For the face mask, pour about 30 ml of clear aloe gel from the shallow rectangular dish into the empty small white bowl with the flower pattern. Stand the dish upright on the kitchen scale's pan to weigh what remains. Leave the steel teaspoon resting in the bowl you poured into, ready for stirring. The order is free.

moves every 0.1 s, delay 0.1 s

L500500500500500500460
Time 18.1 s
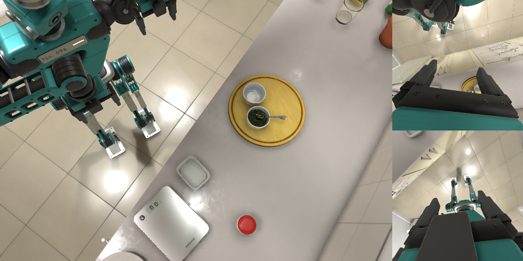C573 R432697325500600500415500448094e364656298 L470691394500600500585500552094e473652466

L503502501500500500460
L507506502500499500460
L514513505499497501460
L523520508498496501460
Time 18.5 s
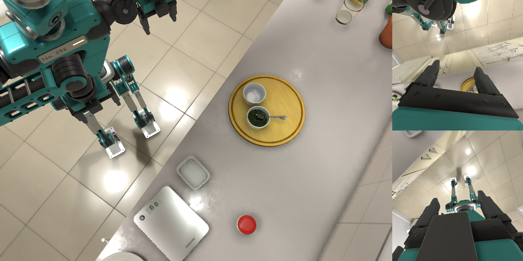C573 R432697325500600500415500448094e364656298 L472692395500600500585500553082e474654467

L532528508497493502460e514531512
L538535505497490502462e509528511
L538538497496487503500e508521506
L536539488495484504500e510513500
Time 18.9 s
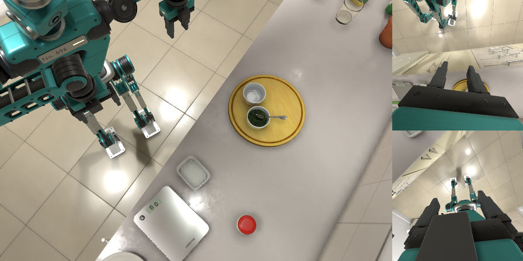C573 R432697325500600500415500448094e364656298 L485704398497600496579505561046e480666472

L532537477494480506500
L526535466494477507500
L518530456494476508500
L510526450494476509500
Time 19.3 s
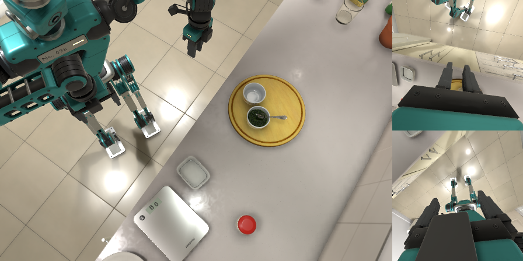C573 R432697325500600500415500448094e364656298 L500722386489598484553519582026e488671468

L505518455495479509500
L501511467496486506500e522525479
L499506475497490504500e516523483
L498505477498491504500e513517485
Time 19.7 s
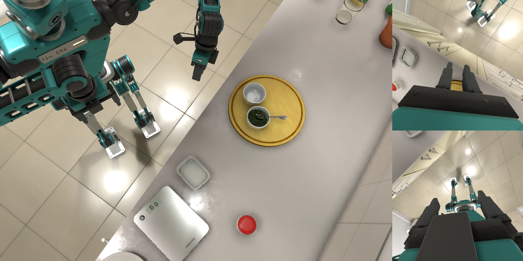C573 R432697325500600500415500448094e364656298 L501729369484595475528529592026e501682457

L499506478498491505500e507497487
L498506474497489506500e500467484
L494506463497486507500e499452472
L492508454497484509500e502459460
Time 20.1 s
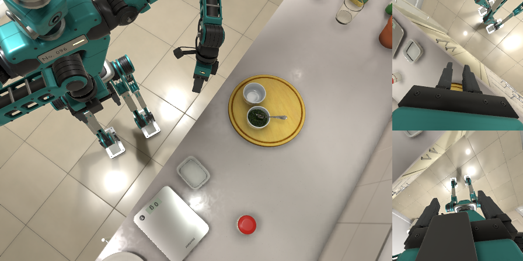C573 R432697325500600500415500448094e364656298 L500732358480593469510534594026e504679450

L490510447497482512500
L488509444496481513500
L486509444496481513500
L485509444497481514500
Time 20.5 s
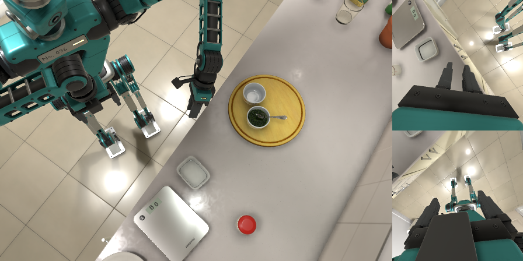C573 R432697325500600500415500448094e364655298 L496736335474588459479536591026e506665430

L485510444498481515500
L485512446498482516500
L486514453498483515500
L489515462498485513500
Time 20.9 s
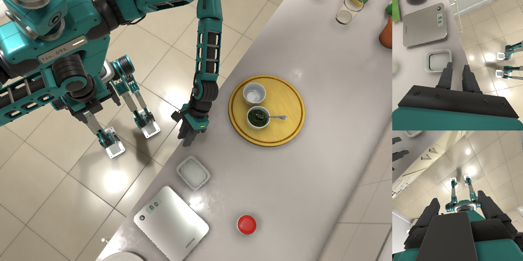C573 R432697325500600500415500448094e364655298 L489742311467580449448529580026e507666408

L493513476499489510500
L497510488499493506500
L500505495
L501501498500499501500
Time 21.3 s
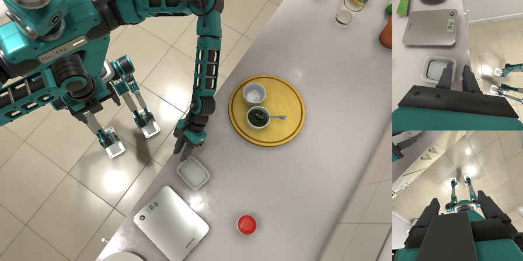C573 R432697325500600500415500448094e364655298 L486747302465575444433523571026e507671398

hold
L500500500
L500501500499500500500
L500504499498501502500
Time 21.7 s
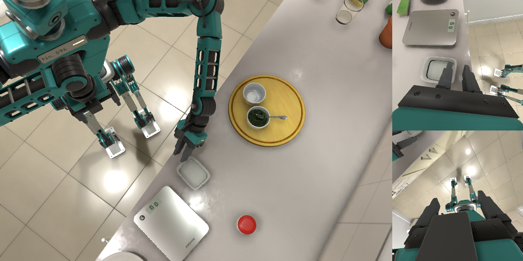C573 R432697325500600500415500448094e364655298 L486747302465575443433522571026e507672398

L500507498496502504500
L501509497494502506500e507520504
L500509497493502508500e504515500
L500510497492502508500e500506493
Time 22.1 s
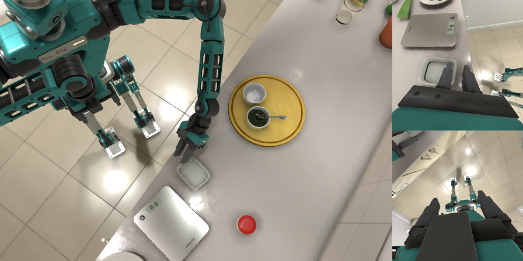C573 R432697325500600500415500448094e364656298 L487750301460569440433522571026e510678399

L501514496493502507500e495498483
L503518496495501505500e491495475
L503515496497501503500e490495477
L502509497498500501500e493497485
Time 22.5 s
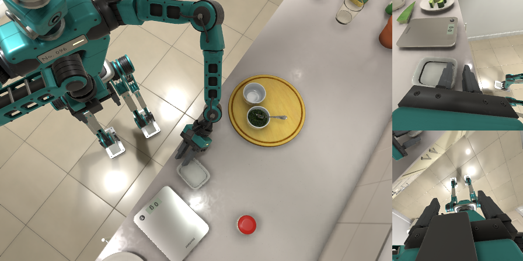C573 R432697325500600500415500448094e364655298 L487757299451558435433522571026e508678392

L501504498e496498492
hold
hold
L500500500500500500474
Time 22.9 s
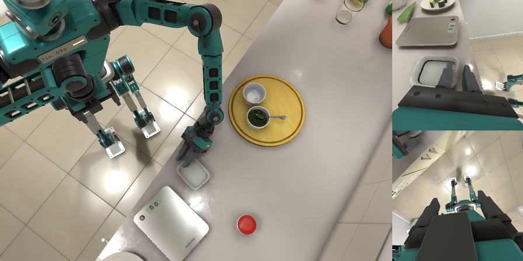C573 R432697325500600500415500448094e364656298 L488759298451557434433523570026e506677388

hold
hold
hold
hold
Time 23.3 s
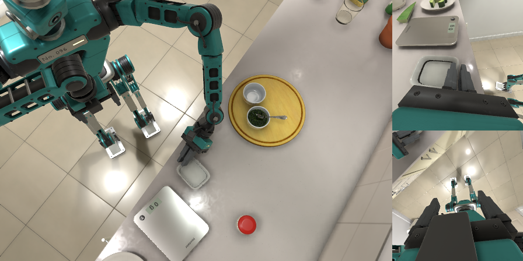C573 R432697325500600500415500448094e364656298 L488759298450557434433523570006e506677388

hold
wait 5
L500497500
L501492501
L501484503500498500500
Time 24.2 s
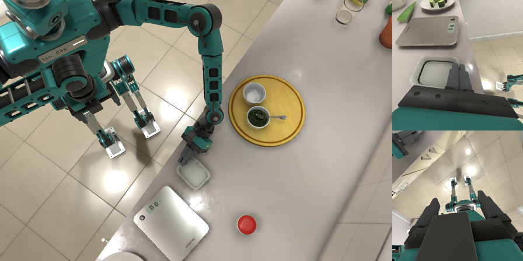C573 R432697325500600500415500448094e364656298 L488758299450557435433522570004e506677388

L502479505500495500500
L506475510499491499500
L509473516499488500500
L511476521500485500500
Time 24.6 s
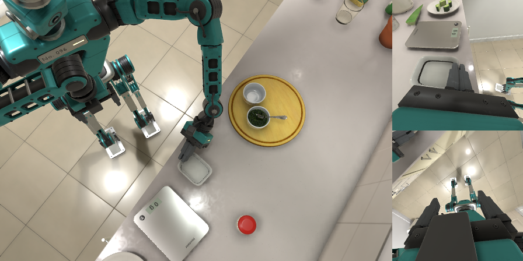C573 R432697325500600500415500448094e364656298 L489752300454557432429522567004e506670395

L513480524500484500500
L515484525500484500500
L516487526500483500500
L516490527500483500500
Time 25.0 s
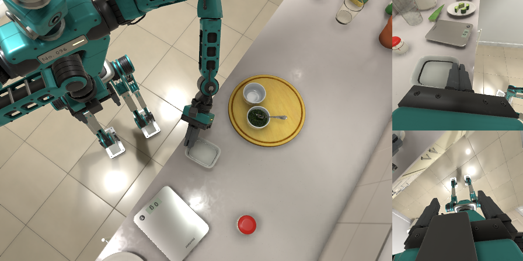C573 R432697325500600500415500448094e364656298 L495741311474557422414522545004e506664412

L517492527499484500500
L519494528500484499500
L520495529500483499500
L521496529500483500500e495512538
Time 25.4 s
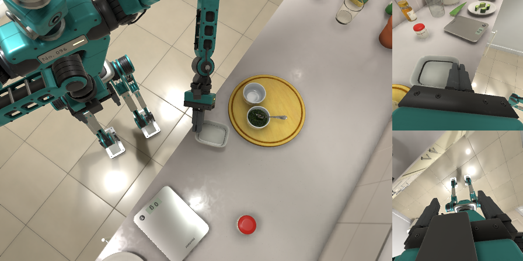C573 R432697325500600500415500448094e364656298 L502737324495557418405522522004e506665430

L521497529500483500500e494514536
L522499530501483500500e492511533
L523499530501484500500e490507529
L524500530501484502500e487498523
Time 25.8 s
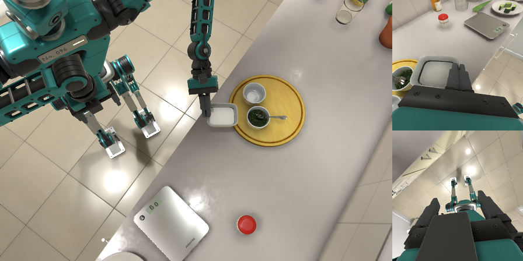C573 R432697325500600500415500448094e364656298 L511736337516558420402521496004e503670446

L524500531502484503500e485489516
L524500530503484505500e485483511
L523501529503485506500e486481506
L521502526503489506500e486480503
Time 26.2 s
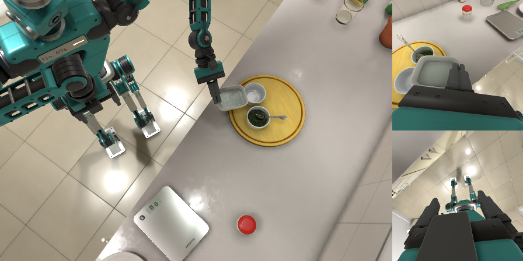C573 R432697325500600500415500448094e364656298 L521736350531561427405516473004e497667454

L517502522502493505500e488482499
L511502516502496503500e491485497
L506502510501498502500
L504501505
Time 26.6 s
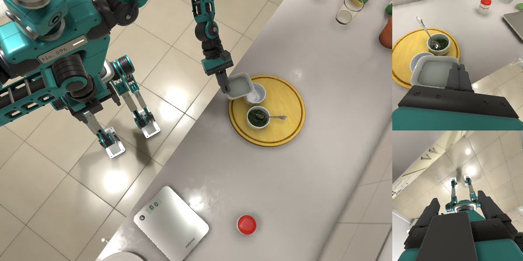C573 R432697325500600500415500448094e364656298 L528737360534566433408509462004e491659455

hold
L500499500
hold
hold
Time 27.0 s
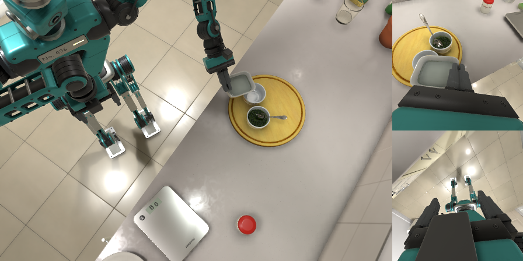C573 R432697325500600500415500448094e364656298 L529738361534566433408508462004e491658454

hold
hold
hold
hold
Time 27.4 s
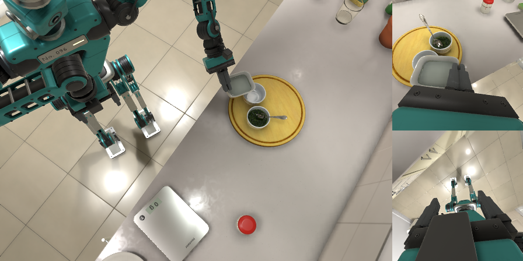C573 R432697325500600500415500448094e364656298 L529738361534566433408508462004e491658454

hold
hold
L501497502502500504500
L502494501503500508500
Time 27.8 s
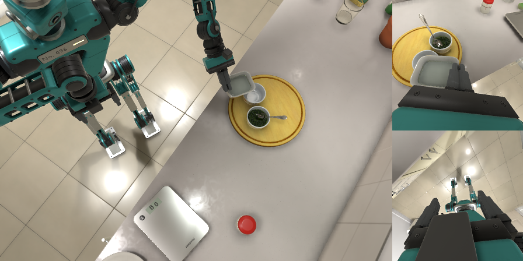C573 R432697325500600500415500448094e364656298 L529738361534566433408508462004e491658454

L503490498503500511500
L504488496503500514500e481459441
L504487496504501516500e489479459
L505489499505500517500e498494479
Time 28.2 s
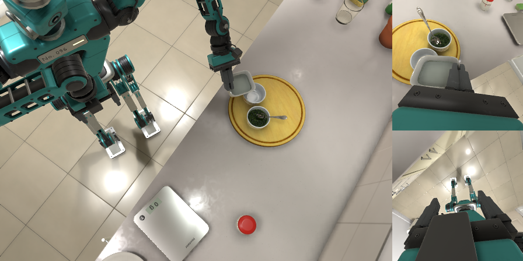C573 R432697325500600500415500448094e364656298 L530735361524573436408497462004e484640433

L508489500505499518500e505501486
L508489499505499518500e509506487
L509491498504500518500e514510489
L510491497504500518500e519515492
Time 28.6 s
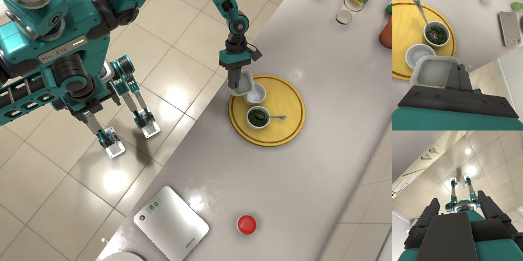C573 R432697325500600500415500448094e364656298 L533729360500582442412472461004e485639424

L511492498504500518500e522520495
L511494497504500518500e524524495
L512495497504499517500e525527495
L513495497505499517500e525531493
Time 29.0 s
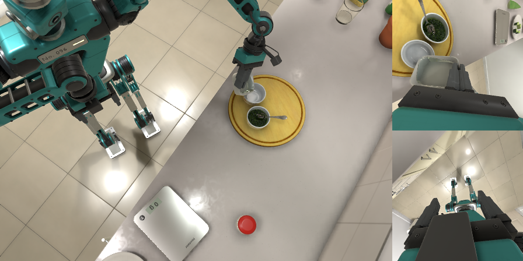C573 R432697325500600500415500448094e364656298 L538726359476582447423451459004e495647421

L512496497504500516500e523532489
L511498497503500513500
L508498498502500510500
L505498498502500507500
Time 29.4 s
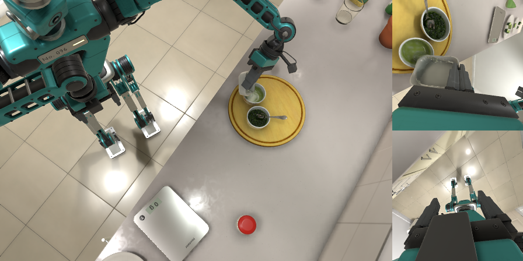C573 R432697325500600500415500448094e364656298 L543725358457577452437437455004e504660416

L503499499501500504500
hold
hold
hold
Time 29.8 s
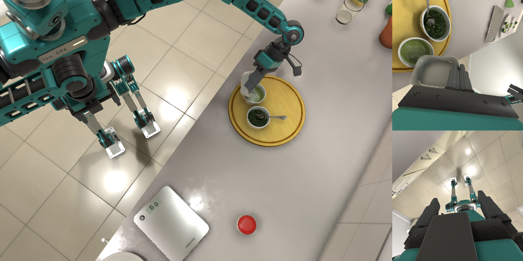C573 R432697325500600500415500448094e364656298 L545725357451574454442433454004e507665413

hold
hold
hold
hold
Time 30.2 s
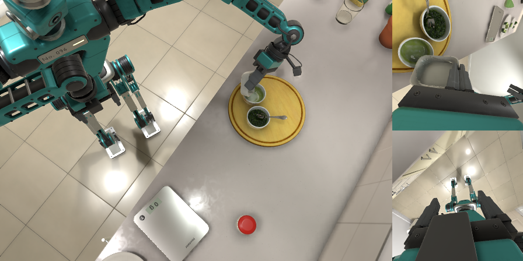C573 R432697325500600500415500448094e364656298 L545725357452574453442433454004e507665413

hold
hold
hold
hold
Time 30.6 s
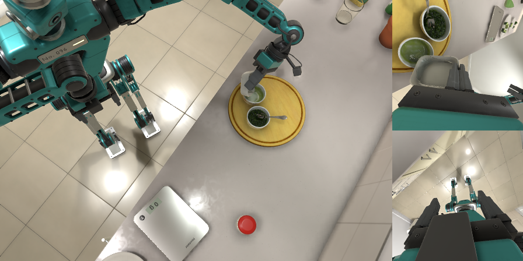C573 R432697325500600500415500448094e364656298 L545725357452574453442433454004e507665413

hold
hold
hold
hold
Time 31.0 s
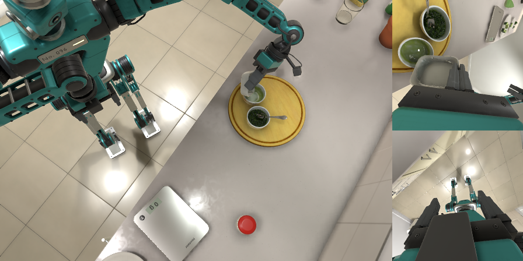C573 R432697325500600500415500448094e364656298 L545725357452574453442433454004e507665413

hold
hold
hold
hold
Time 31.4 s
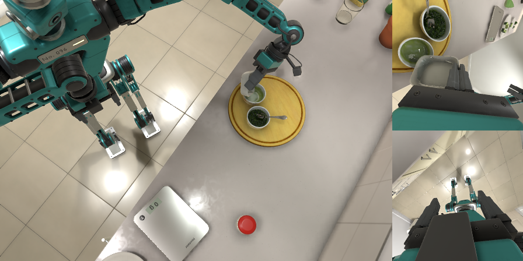C573 R432697325500600500415500448094e364656298 L545725357452574453442433454004e507665413

hold
hold
hold
hold
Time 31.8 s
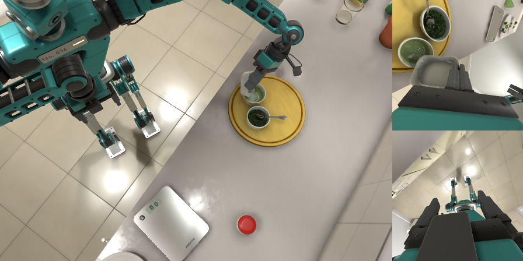C573 R432697325500600500415500448094e364656298 L545725357452574453442433454004e507665413

hold
hold
hold
hold
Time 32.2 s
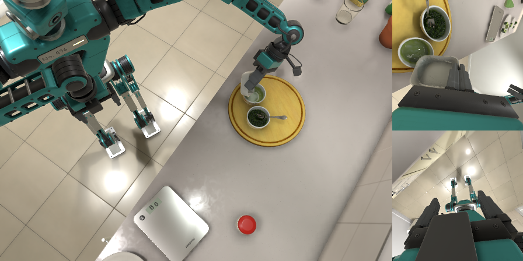C573 R432697325500600500415500448094e364656298 L545725357452574453442433454004e507665413

L497500501499500497500
L494500502498500492500
L490500503497500487500
L487501503496500484500
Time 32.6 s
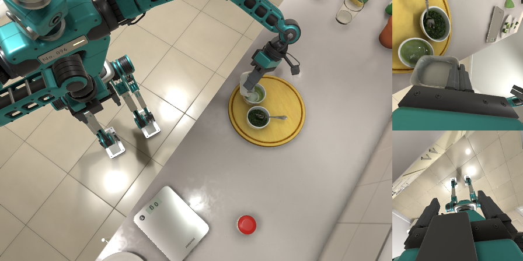C573 R432697325500600500415500448094e364656298 L544725357454575453440435454004e505661416

L487503503496500483500
L488504504496500483500
L488505504496500482500
L488505504496500482500
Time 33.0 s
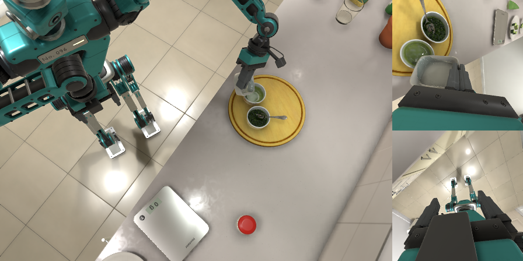C573 R432697325500600500415500448094e364656298 L538726359476582447424451458004e497651428

L489506503496500482500e486493526
L490508502496500482500
L491509502495500482500
L492510502495500482500
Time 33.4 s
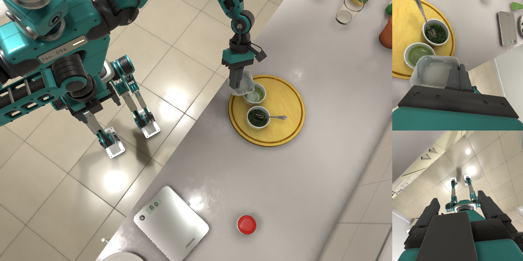C573 R432697325500600500415500448094e364656298 L533730360500581442413472461004e490647438

L493511502496500482500
L495511501496500482500
L496512501495500481500
L497513501495500482500
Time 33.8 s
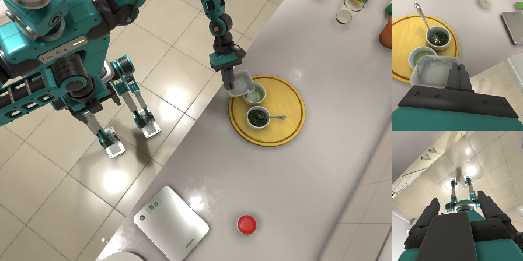C573 R432697325500600500415500448094e364656298 L530735361521574436408494462004e487647444

L498512501496500483500
L498511501497500484500e511513502
L499510500497500487500e512515502
L500507500497500490500
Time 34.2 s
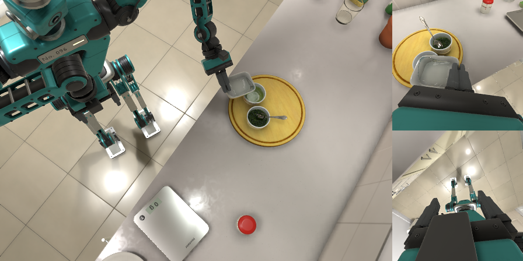C573 R432697325500600500415500448094e364656298 L528740361539562432409516462004e491652446

hold
L500501500
L500500500500500499500
hold
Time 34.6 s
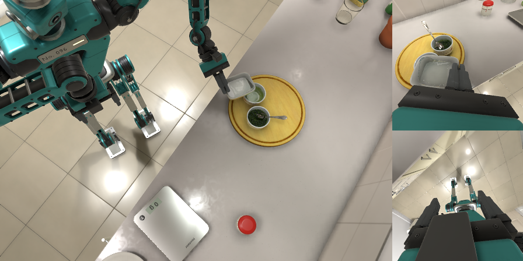C573 R432697325500600500415500448094e364656298 L528742361545557431411523462004e494655446

hold
L500499500
hold
hold
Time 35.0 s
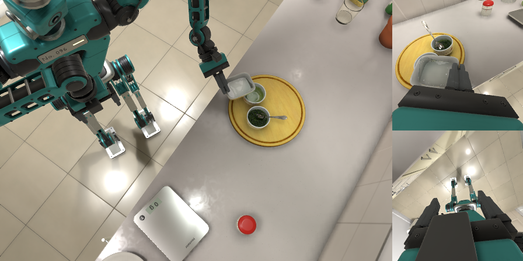C573 R432697325500600500415500448094e364656298 L528742361545556431411524462004e494655446

hold
hold
hold
hold
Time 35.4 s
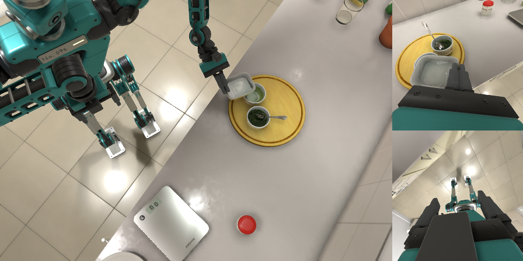C573 R432697325500600500415500448094e364656298 L528742361545556431411524462004e494655446

hold
Le500502502
Le501507508
Le501512513
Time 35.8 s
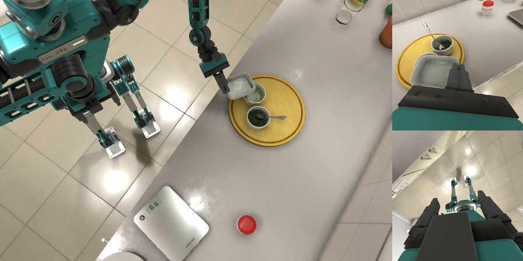C573 R432697325500600500415500448094e364656298 L528742361545556431411524462004e494656446

Le501514514
Le501514514
Le501513513
Le500512512
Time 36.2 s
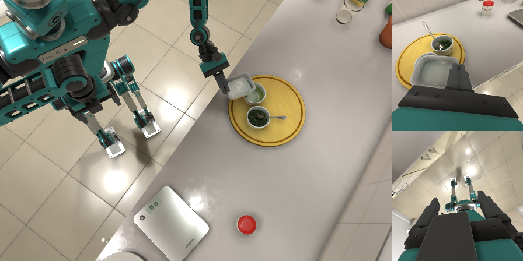C573 R432697325500600500415500448094e364656298 L528742361545556431411524461004e494661452

Le500514511
Le500514511
Le500514511
Le500514510
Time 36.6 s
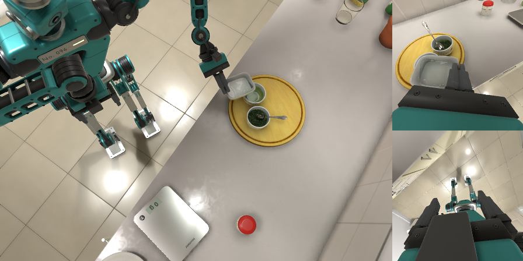C573 R432697325500600500415500448094e364656298 L528742361545556430411524462004e494667457

Le500514509
Le500514509
Le499515510
Le499515508
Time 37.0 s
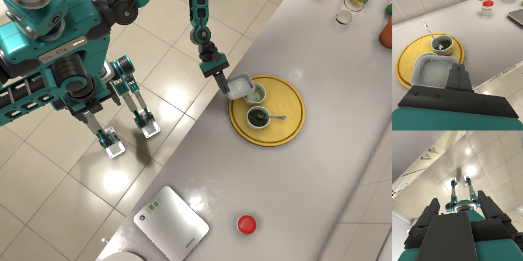C573 R432697325500600500415500448094e364656298 L528742361545556430411524462004e494673462

Le499514507
Le499514507
Le499515507
Le499514506
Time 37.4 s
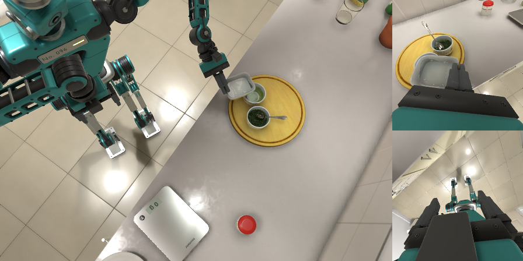C573 R432697325500600500415500448094e364656298 L528742361545556431411523462004e494680465

Le499514505
Le499514504
Le498514506
Le498514505
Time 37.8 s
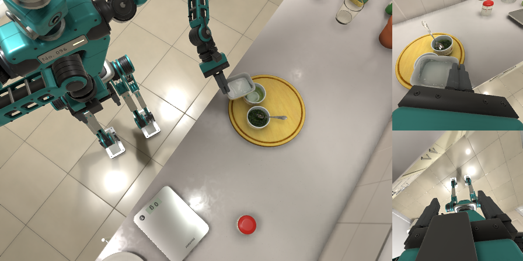C573 R432697325500600500415500448094e364656298 L528742361545556431411524462004e493686468

Le498513505
Le499512502
Le499512502
Le498515504
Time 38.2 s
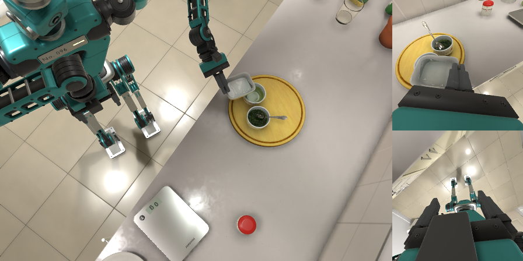C573 R432697325500600500415500448094e364656298 L528742361545556431411524462004e493692469

Le498515503
L499498497
L496497492
L492496484
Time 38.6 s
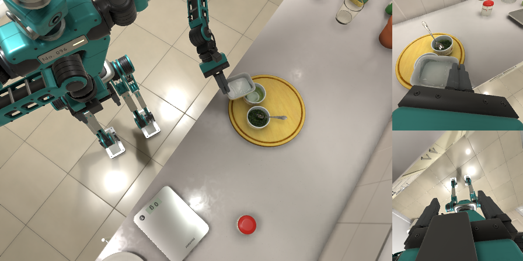C573 R432697325500600500415500448094e364656298 L528742361545556431411524461004e492697470

L488495476500502500500
L483495467500504500500
L479495460500504500500
L477495455500505500500
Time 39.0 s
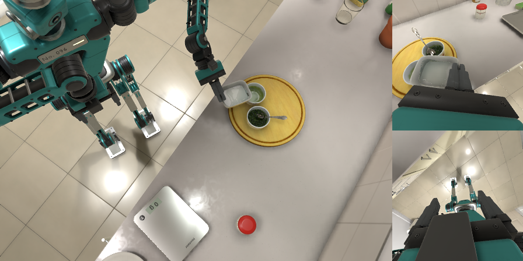C573 R432697325500600500415500448094e364656298 L523740350542557429410523464004e500698462

L477496454500505500500
L476497454500505500500
L476498454500505500500
L476499454500505500500e513501450
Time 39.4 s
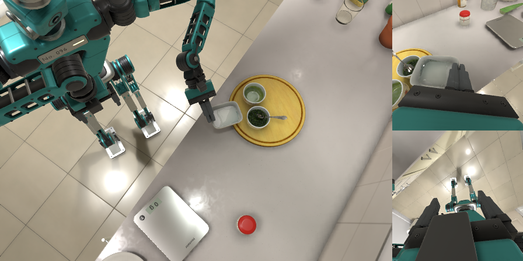C573 R432697325500600500415500448094e364656298 L513739330537557427407523471004e510700441

L476499454500505500500
L477499454500505499500
L476499454499506499500
L476500455499506500500
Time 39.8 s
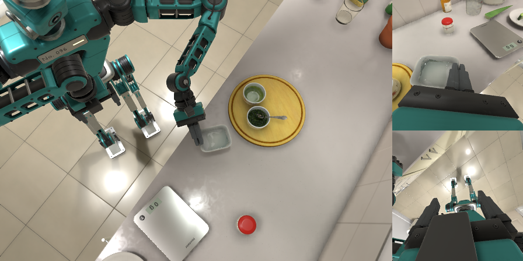C573 R432697325500600500415500448094e364656298 L503739309531558424405523478004e515701418

L477501455500505500500
L477502454500505500500
L476503454500505499500
L476504455500505499500
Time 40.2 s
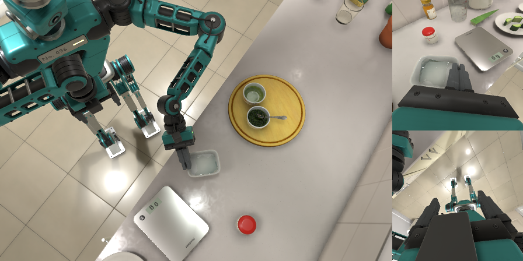C573 R432697325500600500415500448094e364656298 L492740288524557422403522486004e512703397

L477505455500506500500
L478506455499506500500
L478508455499505499500e476500461
L478510456500505499500e473498462
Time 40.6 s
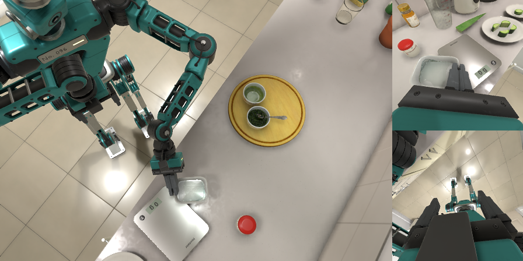C573 R432697325500600500415500448094e364656298 L482742268518557420403522494004e504704378

L479511457500506500500e471501465
L482514462500505500500e471505470
L485516469499504499500
L490515479
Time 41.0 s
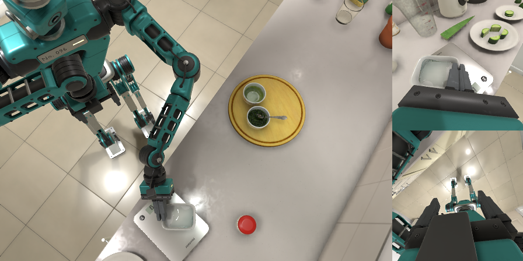C573 R432697325500600500415500448094e364655298 L473747249511558419403522502004e491705362

L496513489500501500500
L500510495
L500508498
L500505499
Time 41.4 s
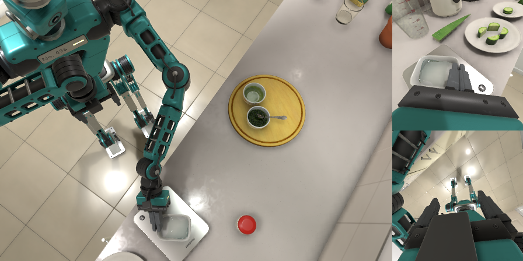C573 R432697325500600500415500448094e364656298 L469753242509558419403522505004e484708357

L500501500
hold
hold
hold
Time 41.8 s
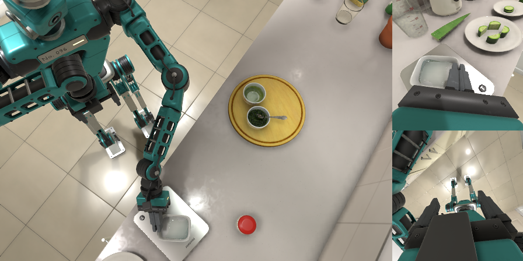C573 R432697325500600500415500448094e364656298 L469754242509557419403522504004e484709356

hold
hold
hold
hold
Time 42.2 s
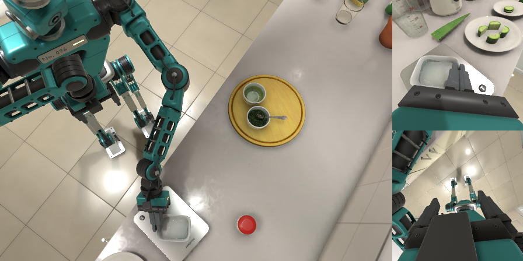C573 R432697325500600500415500448094e364656298 L469754242509557419403522505004e484709356

hold
hold
hold
hold
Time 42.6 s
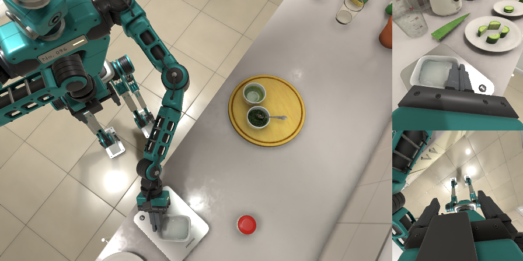C573 R432697325500600500415500448094e364656298 L469754242509557419403522505004e484709356

hold
hold
hold
hold
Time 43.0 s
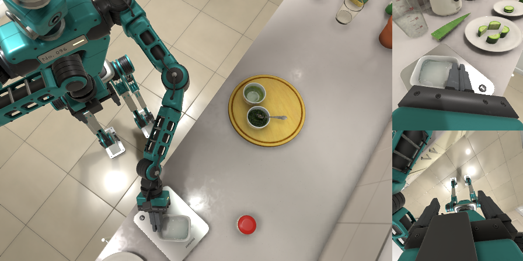C573 R432697325500600500415500448094e364656298 L469754242509557419403522504004e484709356

hold
hold
hold
hold
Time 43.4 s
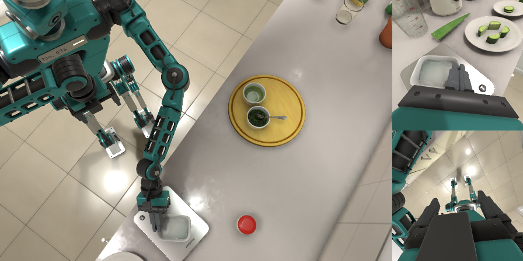C573 R432697325500600500415500448094e364656298 L469754242509557419403522504004e484709356

hold
hold
hold
hold
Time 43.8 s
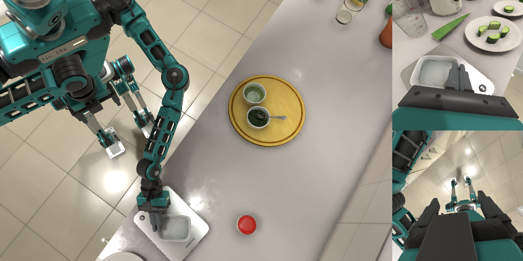C573 R432697325500600500415500448094e364656298 L469754242509557419403522504004e484709356

hold
hold
hold
hold
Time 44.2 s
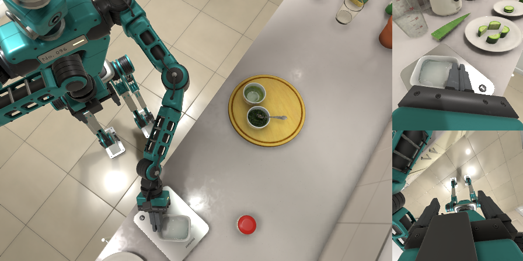C573 R432697325500600500415500448094e364656298 L469754242509557419403522504004e484709356

hold
hold
L500500500500500500531
hold
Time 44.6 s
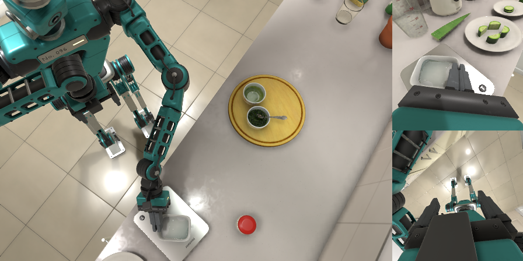C573 R432697325500600500415500448094e364656298 L469754242509557419403522504004e484709356

hold
hold
hold
hold
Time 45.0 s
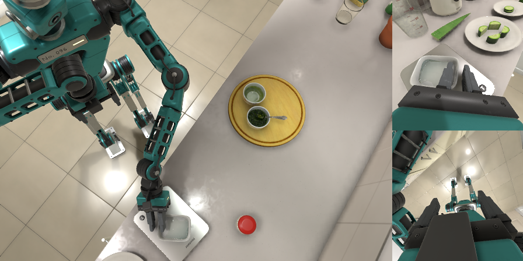C573 R432697325500600500415500448094e364656298 L469754242509557419403522504025e484709356

hold
hold
hold
L500497500
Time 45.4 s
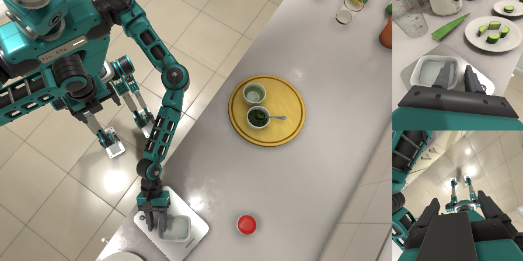C573 R432697325500600500415500448094e364656298 L469754242509557419403522504035e484709356

L499492501
L501485504
L504479507
L513474515501498501500
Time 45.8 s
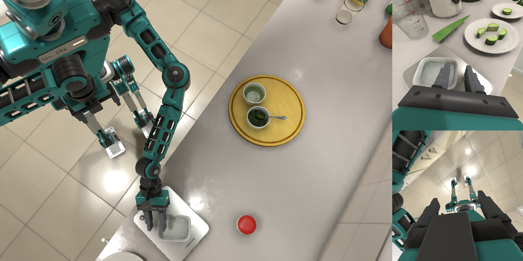C573 R432697325500600500415500448094e364656298 L469751243509557419403522505035e485707357

L523471525503495504500
L533472532505492506500
L538477536507490507500
L541482537508488507500
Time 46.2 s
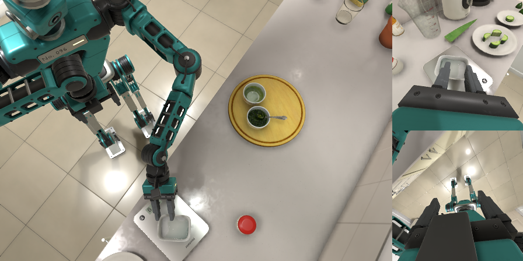C573 R432697325500600500415500448094e364656298 L479739253512561422402517498035e495699366

L543486538507487507500
L544488538507487507500
L544490539507487507500
L545492539507487507500e514489529
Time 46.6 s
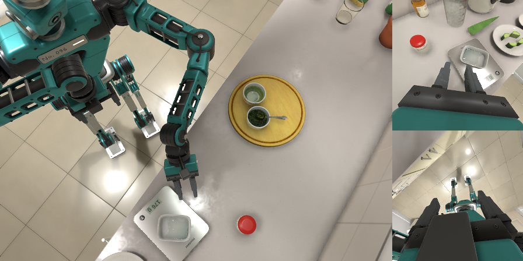C573 R432697325500600500415500448094e364656298 L497732270519570431402508481035e505694379

L545494539506486506500
L545494538506486506500
L545495538506486506500
L546496539506485505500
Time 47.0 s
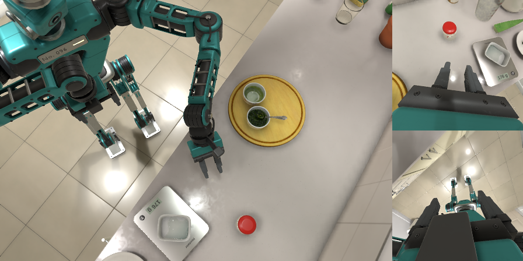C573 R432697325500600500415500448094e364656298 L514729285524577441407501464035e510691392

L545497539506484504500
L545498538506484504500e504496517
L546499538506484504500e503496515
L547500539506483503500e502497513
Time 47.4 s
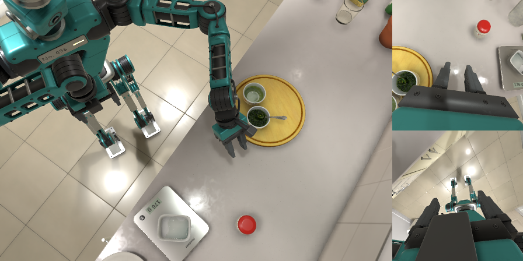C573 R432697325500600500415500448094e364655298 L536727305530585456419498441035e513690401

L546502539505483503500e502498510
L546503538505482502500e501499507
L546504538506481501500e500499502
L542506535505481501500e500500498
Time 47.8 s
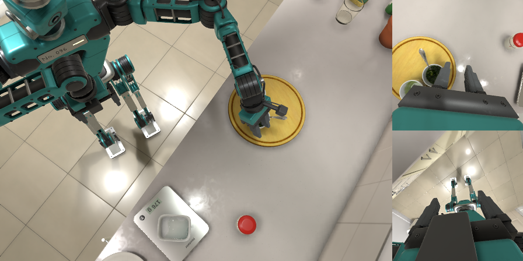C573 R432697325500600500415500448094e364656298 L557727322535589472438500422035e513689406

L537509530504481500500e500500494
L527510522504484500500
L516509512503489499500
L507506505502494499500
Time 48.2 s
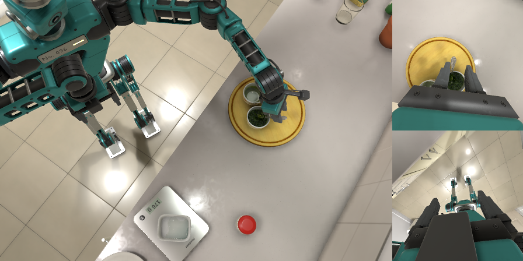C573 R432697325500600500415500448094e364656298 L573731335540591489461505408035e513689404

hold
hold
L500500500
hold
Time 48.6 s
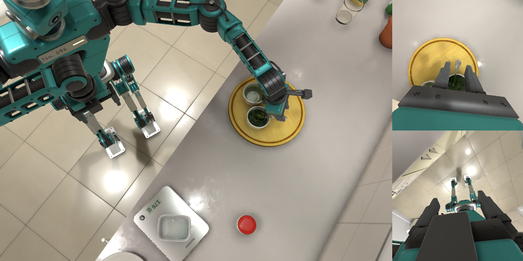C573 R432697325500600500415500448094e364656298 L575732337541591492466507406035e513690403

hold
hold
hold
hold
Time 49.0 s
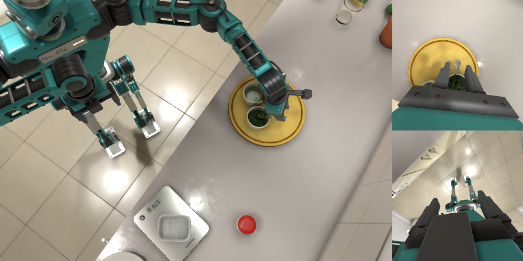C573 R432697325500600500415500448094e364656298 L575732337541591492466507406035e513690403

hold
hold
L500501500500500500489
L501504500
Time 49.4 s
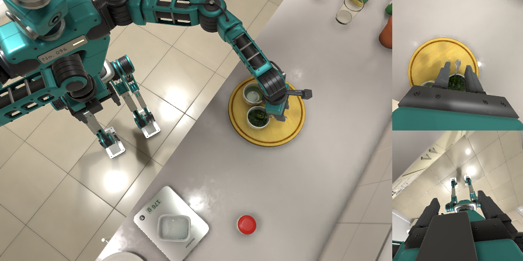C573 R432697325500600500415500448094e364656298 L575732337541591492466507406035e513690403

L502508499
L504514498
L506519498
L507520498
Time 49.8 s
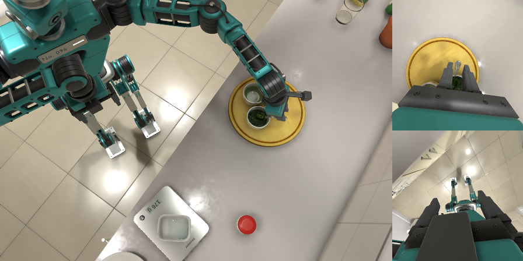C573 R432697325500600500415500448094e364656298 L576736336541591492466507406024e513691402

L506518498500501500500
L505513499
L504508500
hold
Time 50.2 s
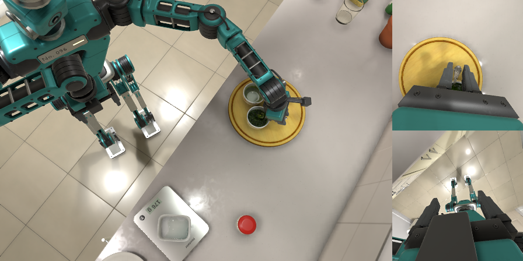C573 R432697325500600500415500448094e364656298 L578744336541591492465507407024e513695400

L500501499
hold
L500500500
hold
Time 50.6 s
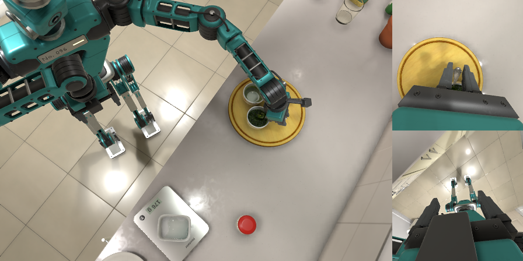C573 R432697325500600500415500448094e364656298 L579745336541591492465507406024e513695399

hold
hold
hold
hold
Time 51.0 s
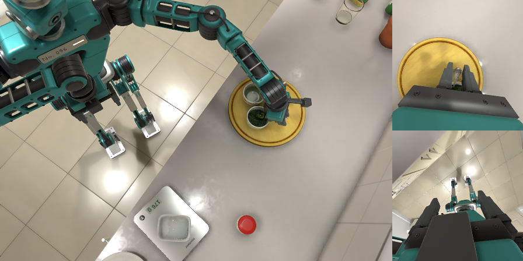C573 R432697325500600500415500448094e364656298 L579745336541591492465507406024e513695399

L500500500500500500497
hold
hold
L500500500500500500497
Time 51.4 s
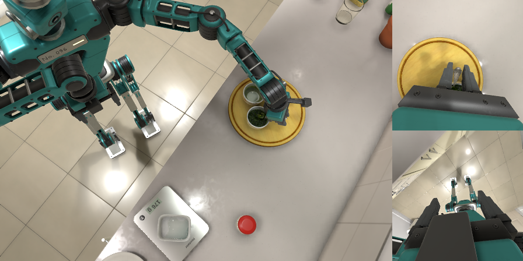C573 R432697325500600500415500448094e364656298 L579745336541591492465507406021e513695399

hold
L500500500500500500497
hold
L500500500500500500497
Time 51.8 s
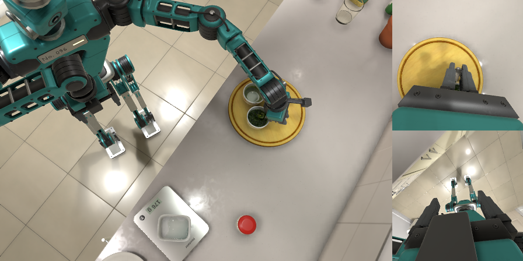C573 R432697325500600500415500448094e364656298 L579745336541591492465507406015e513695399

hold
L500500500500500500497
hold
hold
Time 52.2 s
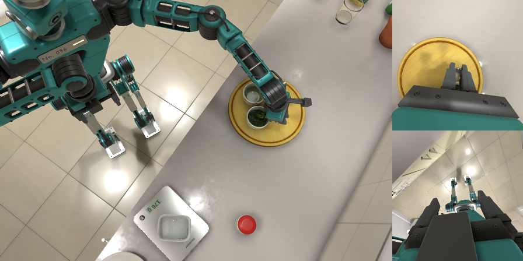C573 R432697325500600500415500448094e364656298 L579745336541591492465507406015e513695399

hold
hold
L500499500500500499500
L499497501498500497500
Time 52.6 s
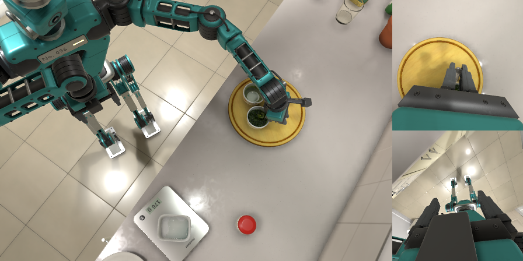C573 R432697325500600500415500448094e364656298 L579745336541591492465507406015e513695399

L496494501496501493500
L492490502493502488500
L489486503491503483500
L487484504489503480500
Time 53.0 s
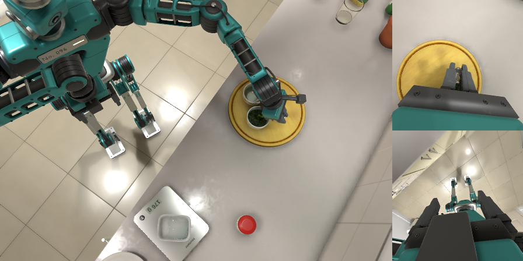C573 R432697325500600500415500448094e364656298 L578743336548587488465506407015e514695408

L484482504487503479500
L482479505487504479500
L482474505489503481500
L485466504493502487500
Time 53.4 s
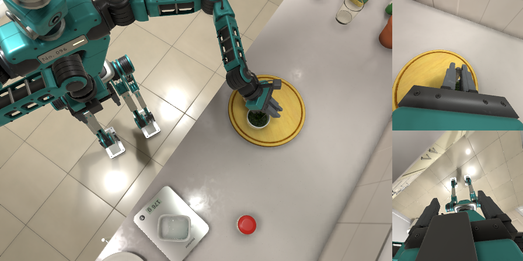C573 R432697325500600500415500448094e364656298 L571735338571565472462501407015e514696427

L492466507498500496500
L502480520504499508500
L508496530508499518500
L510507534510499522500
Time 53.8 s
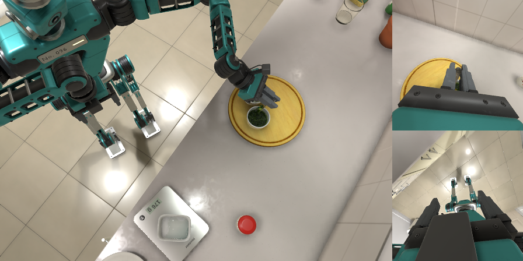C573 R432697325500600500415500448094e364656298 L567721343577556467461500408015e513695434

L509516531510499523500
L508527523510499523500e501495493
L507535514509499522500
L507537506508499519500
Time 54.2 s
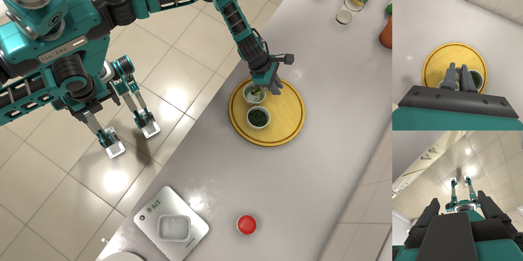C573 R432697325500600500415500448094e364656298 L571728356553582478462500408015e512693435

L505538501507500515500
L504531498505500511500
L503522499503500508500
L502514499502500506500
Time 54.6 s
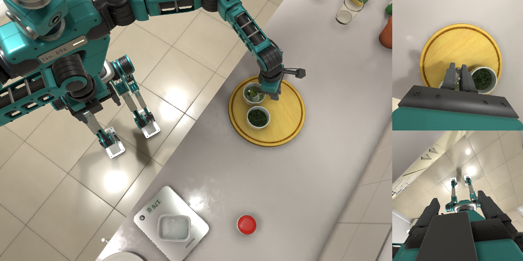C573 R432697325500600500415500448094e364656298 L573744358531594487462500407015e514694425

L501509499
L500504499501500501500
hold
hold
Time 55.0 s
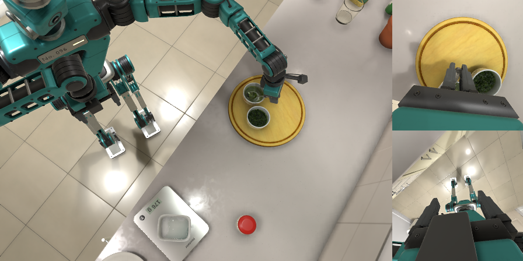C573 R432697325500600500415500448094e364656298 L574748357526596489462500407015e514695421

hold
hold
hold
hold
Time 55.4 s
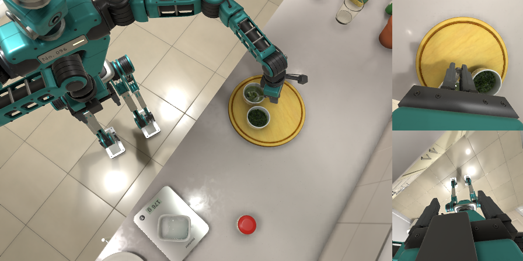C573 R432697325500600500415500448094e364656298 L574748357526596490462500407015e514695421

hold
L500500500500500500523
hold
hold
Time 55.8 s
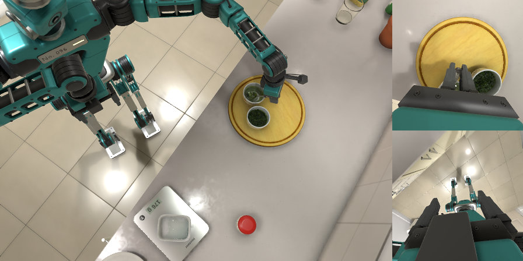C573 R432697325500600500415500448094e364656298 L574748357526596490462500407015e514695421

hold
hold
hold
hold
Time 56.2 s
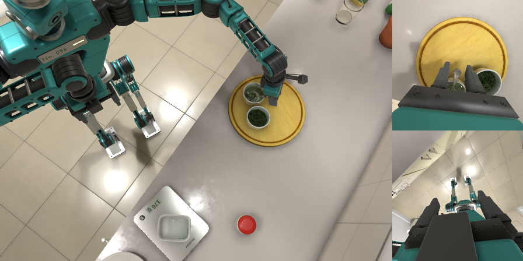C573 R432697325500600500415500448094e364656298 L574748357526596490462500407038e514695421

hold
hold
L499498501
L498493501
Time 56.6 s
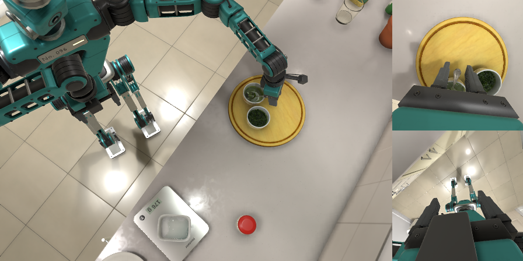C573 R432697325500600500415500448094e364656298 L574748357526596490462500407038e514695421

L497485502
L496477502
L494468502
L494462502
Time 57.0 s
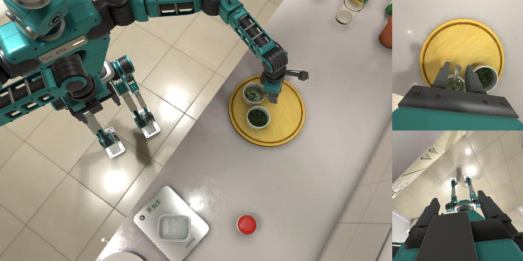C573 R432697325500600500415500448094e364656298 L572742358526596490462500407038e514694423

L495462502e498486501
L496467501
L498474501
L499484500
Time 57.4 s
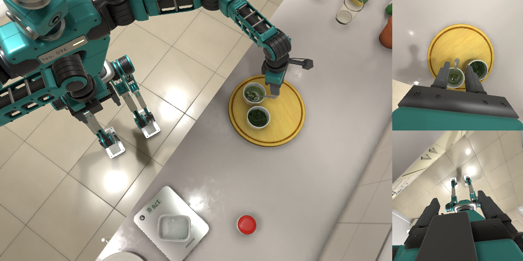C573 R432697325500600500415500448094e364656298 L570726359526596490462500407038e514689423

L500492500
hold
hold
hold
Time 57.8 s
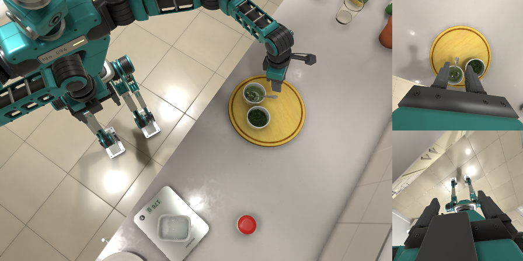C573 R432697325500600500415500448094e364656298 L570721359526596490462500407038e514687422

hold
hold
hold
hold
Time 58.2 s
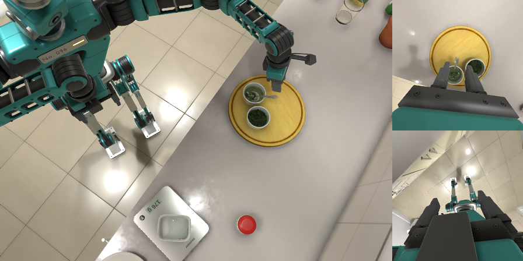C573 R432697325500600500415500448094e364656298 L570722359526596490462500407038e514687422

hold
hold
hold
hold
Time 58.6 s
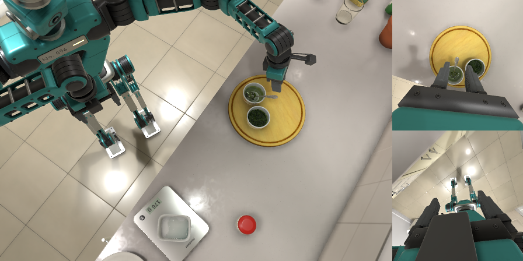C573 R432697325500600500415500448094e364656298 L570722359526596490462500407038e514687422

hold
hold
hold
hold
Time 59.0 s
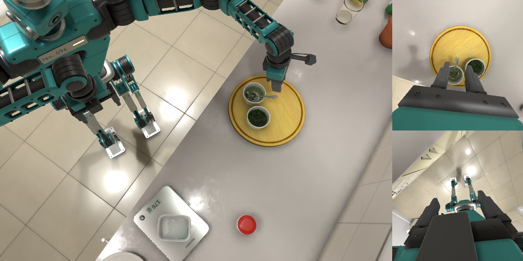C573 R432697325500600500415500448094e364656298 L570722359526596490462500407038e514687422

hold
hold
hold
hold
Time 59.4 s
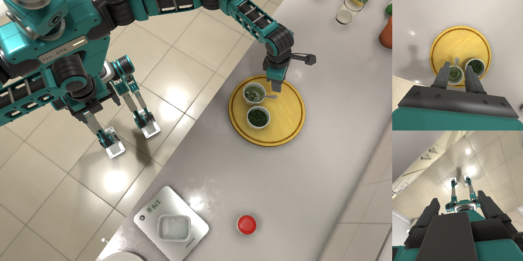C573 R432697325500600500415500448094e364656298 L570722359526596490462500407038e514687422

hold
hold
hold
hold
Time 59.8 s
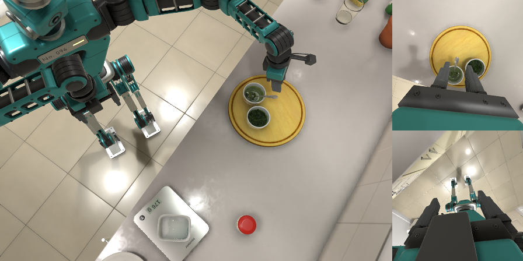C573 R432697325500600500415500448094e364656298 L570722359526596490462500407038e514687422

hold
hold
hold
hold
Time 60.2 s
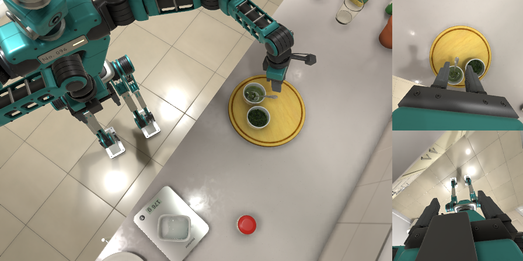C573 R432697325500600500415500448094e364656298 L570722359526596490462500407038e514687422

hold
hold
hold
hold
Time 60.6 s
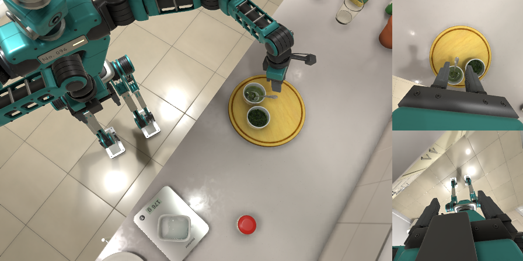C573 R432697325500600500415500448094e364656298 L570722359526596490462500407038e514687422

done
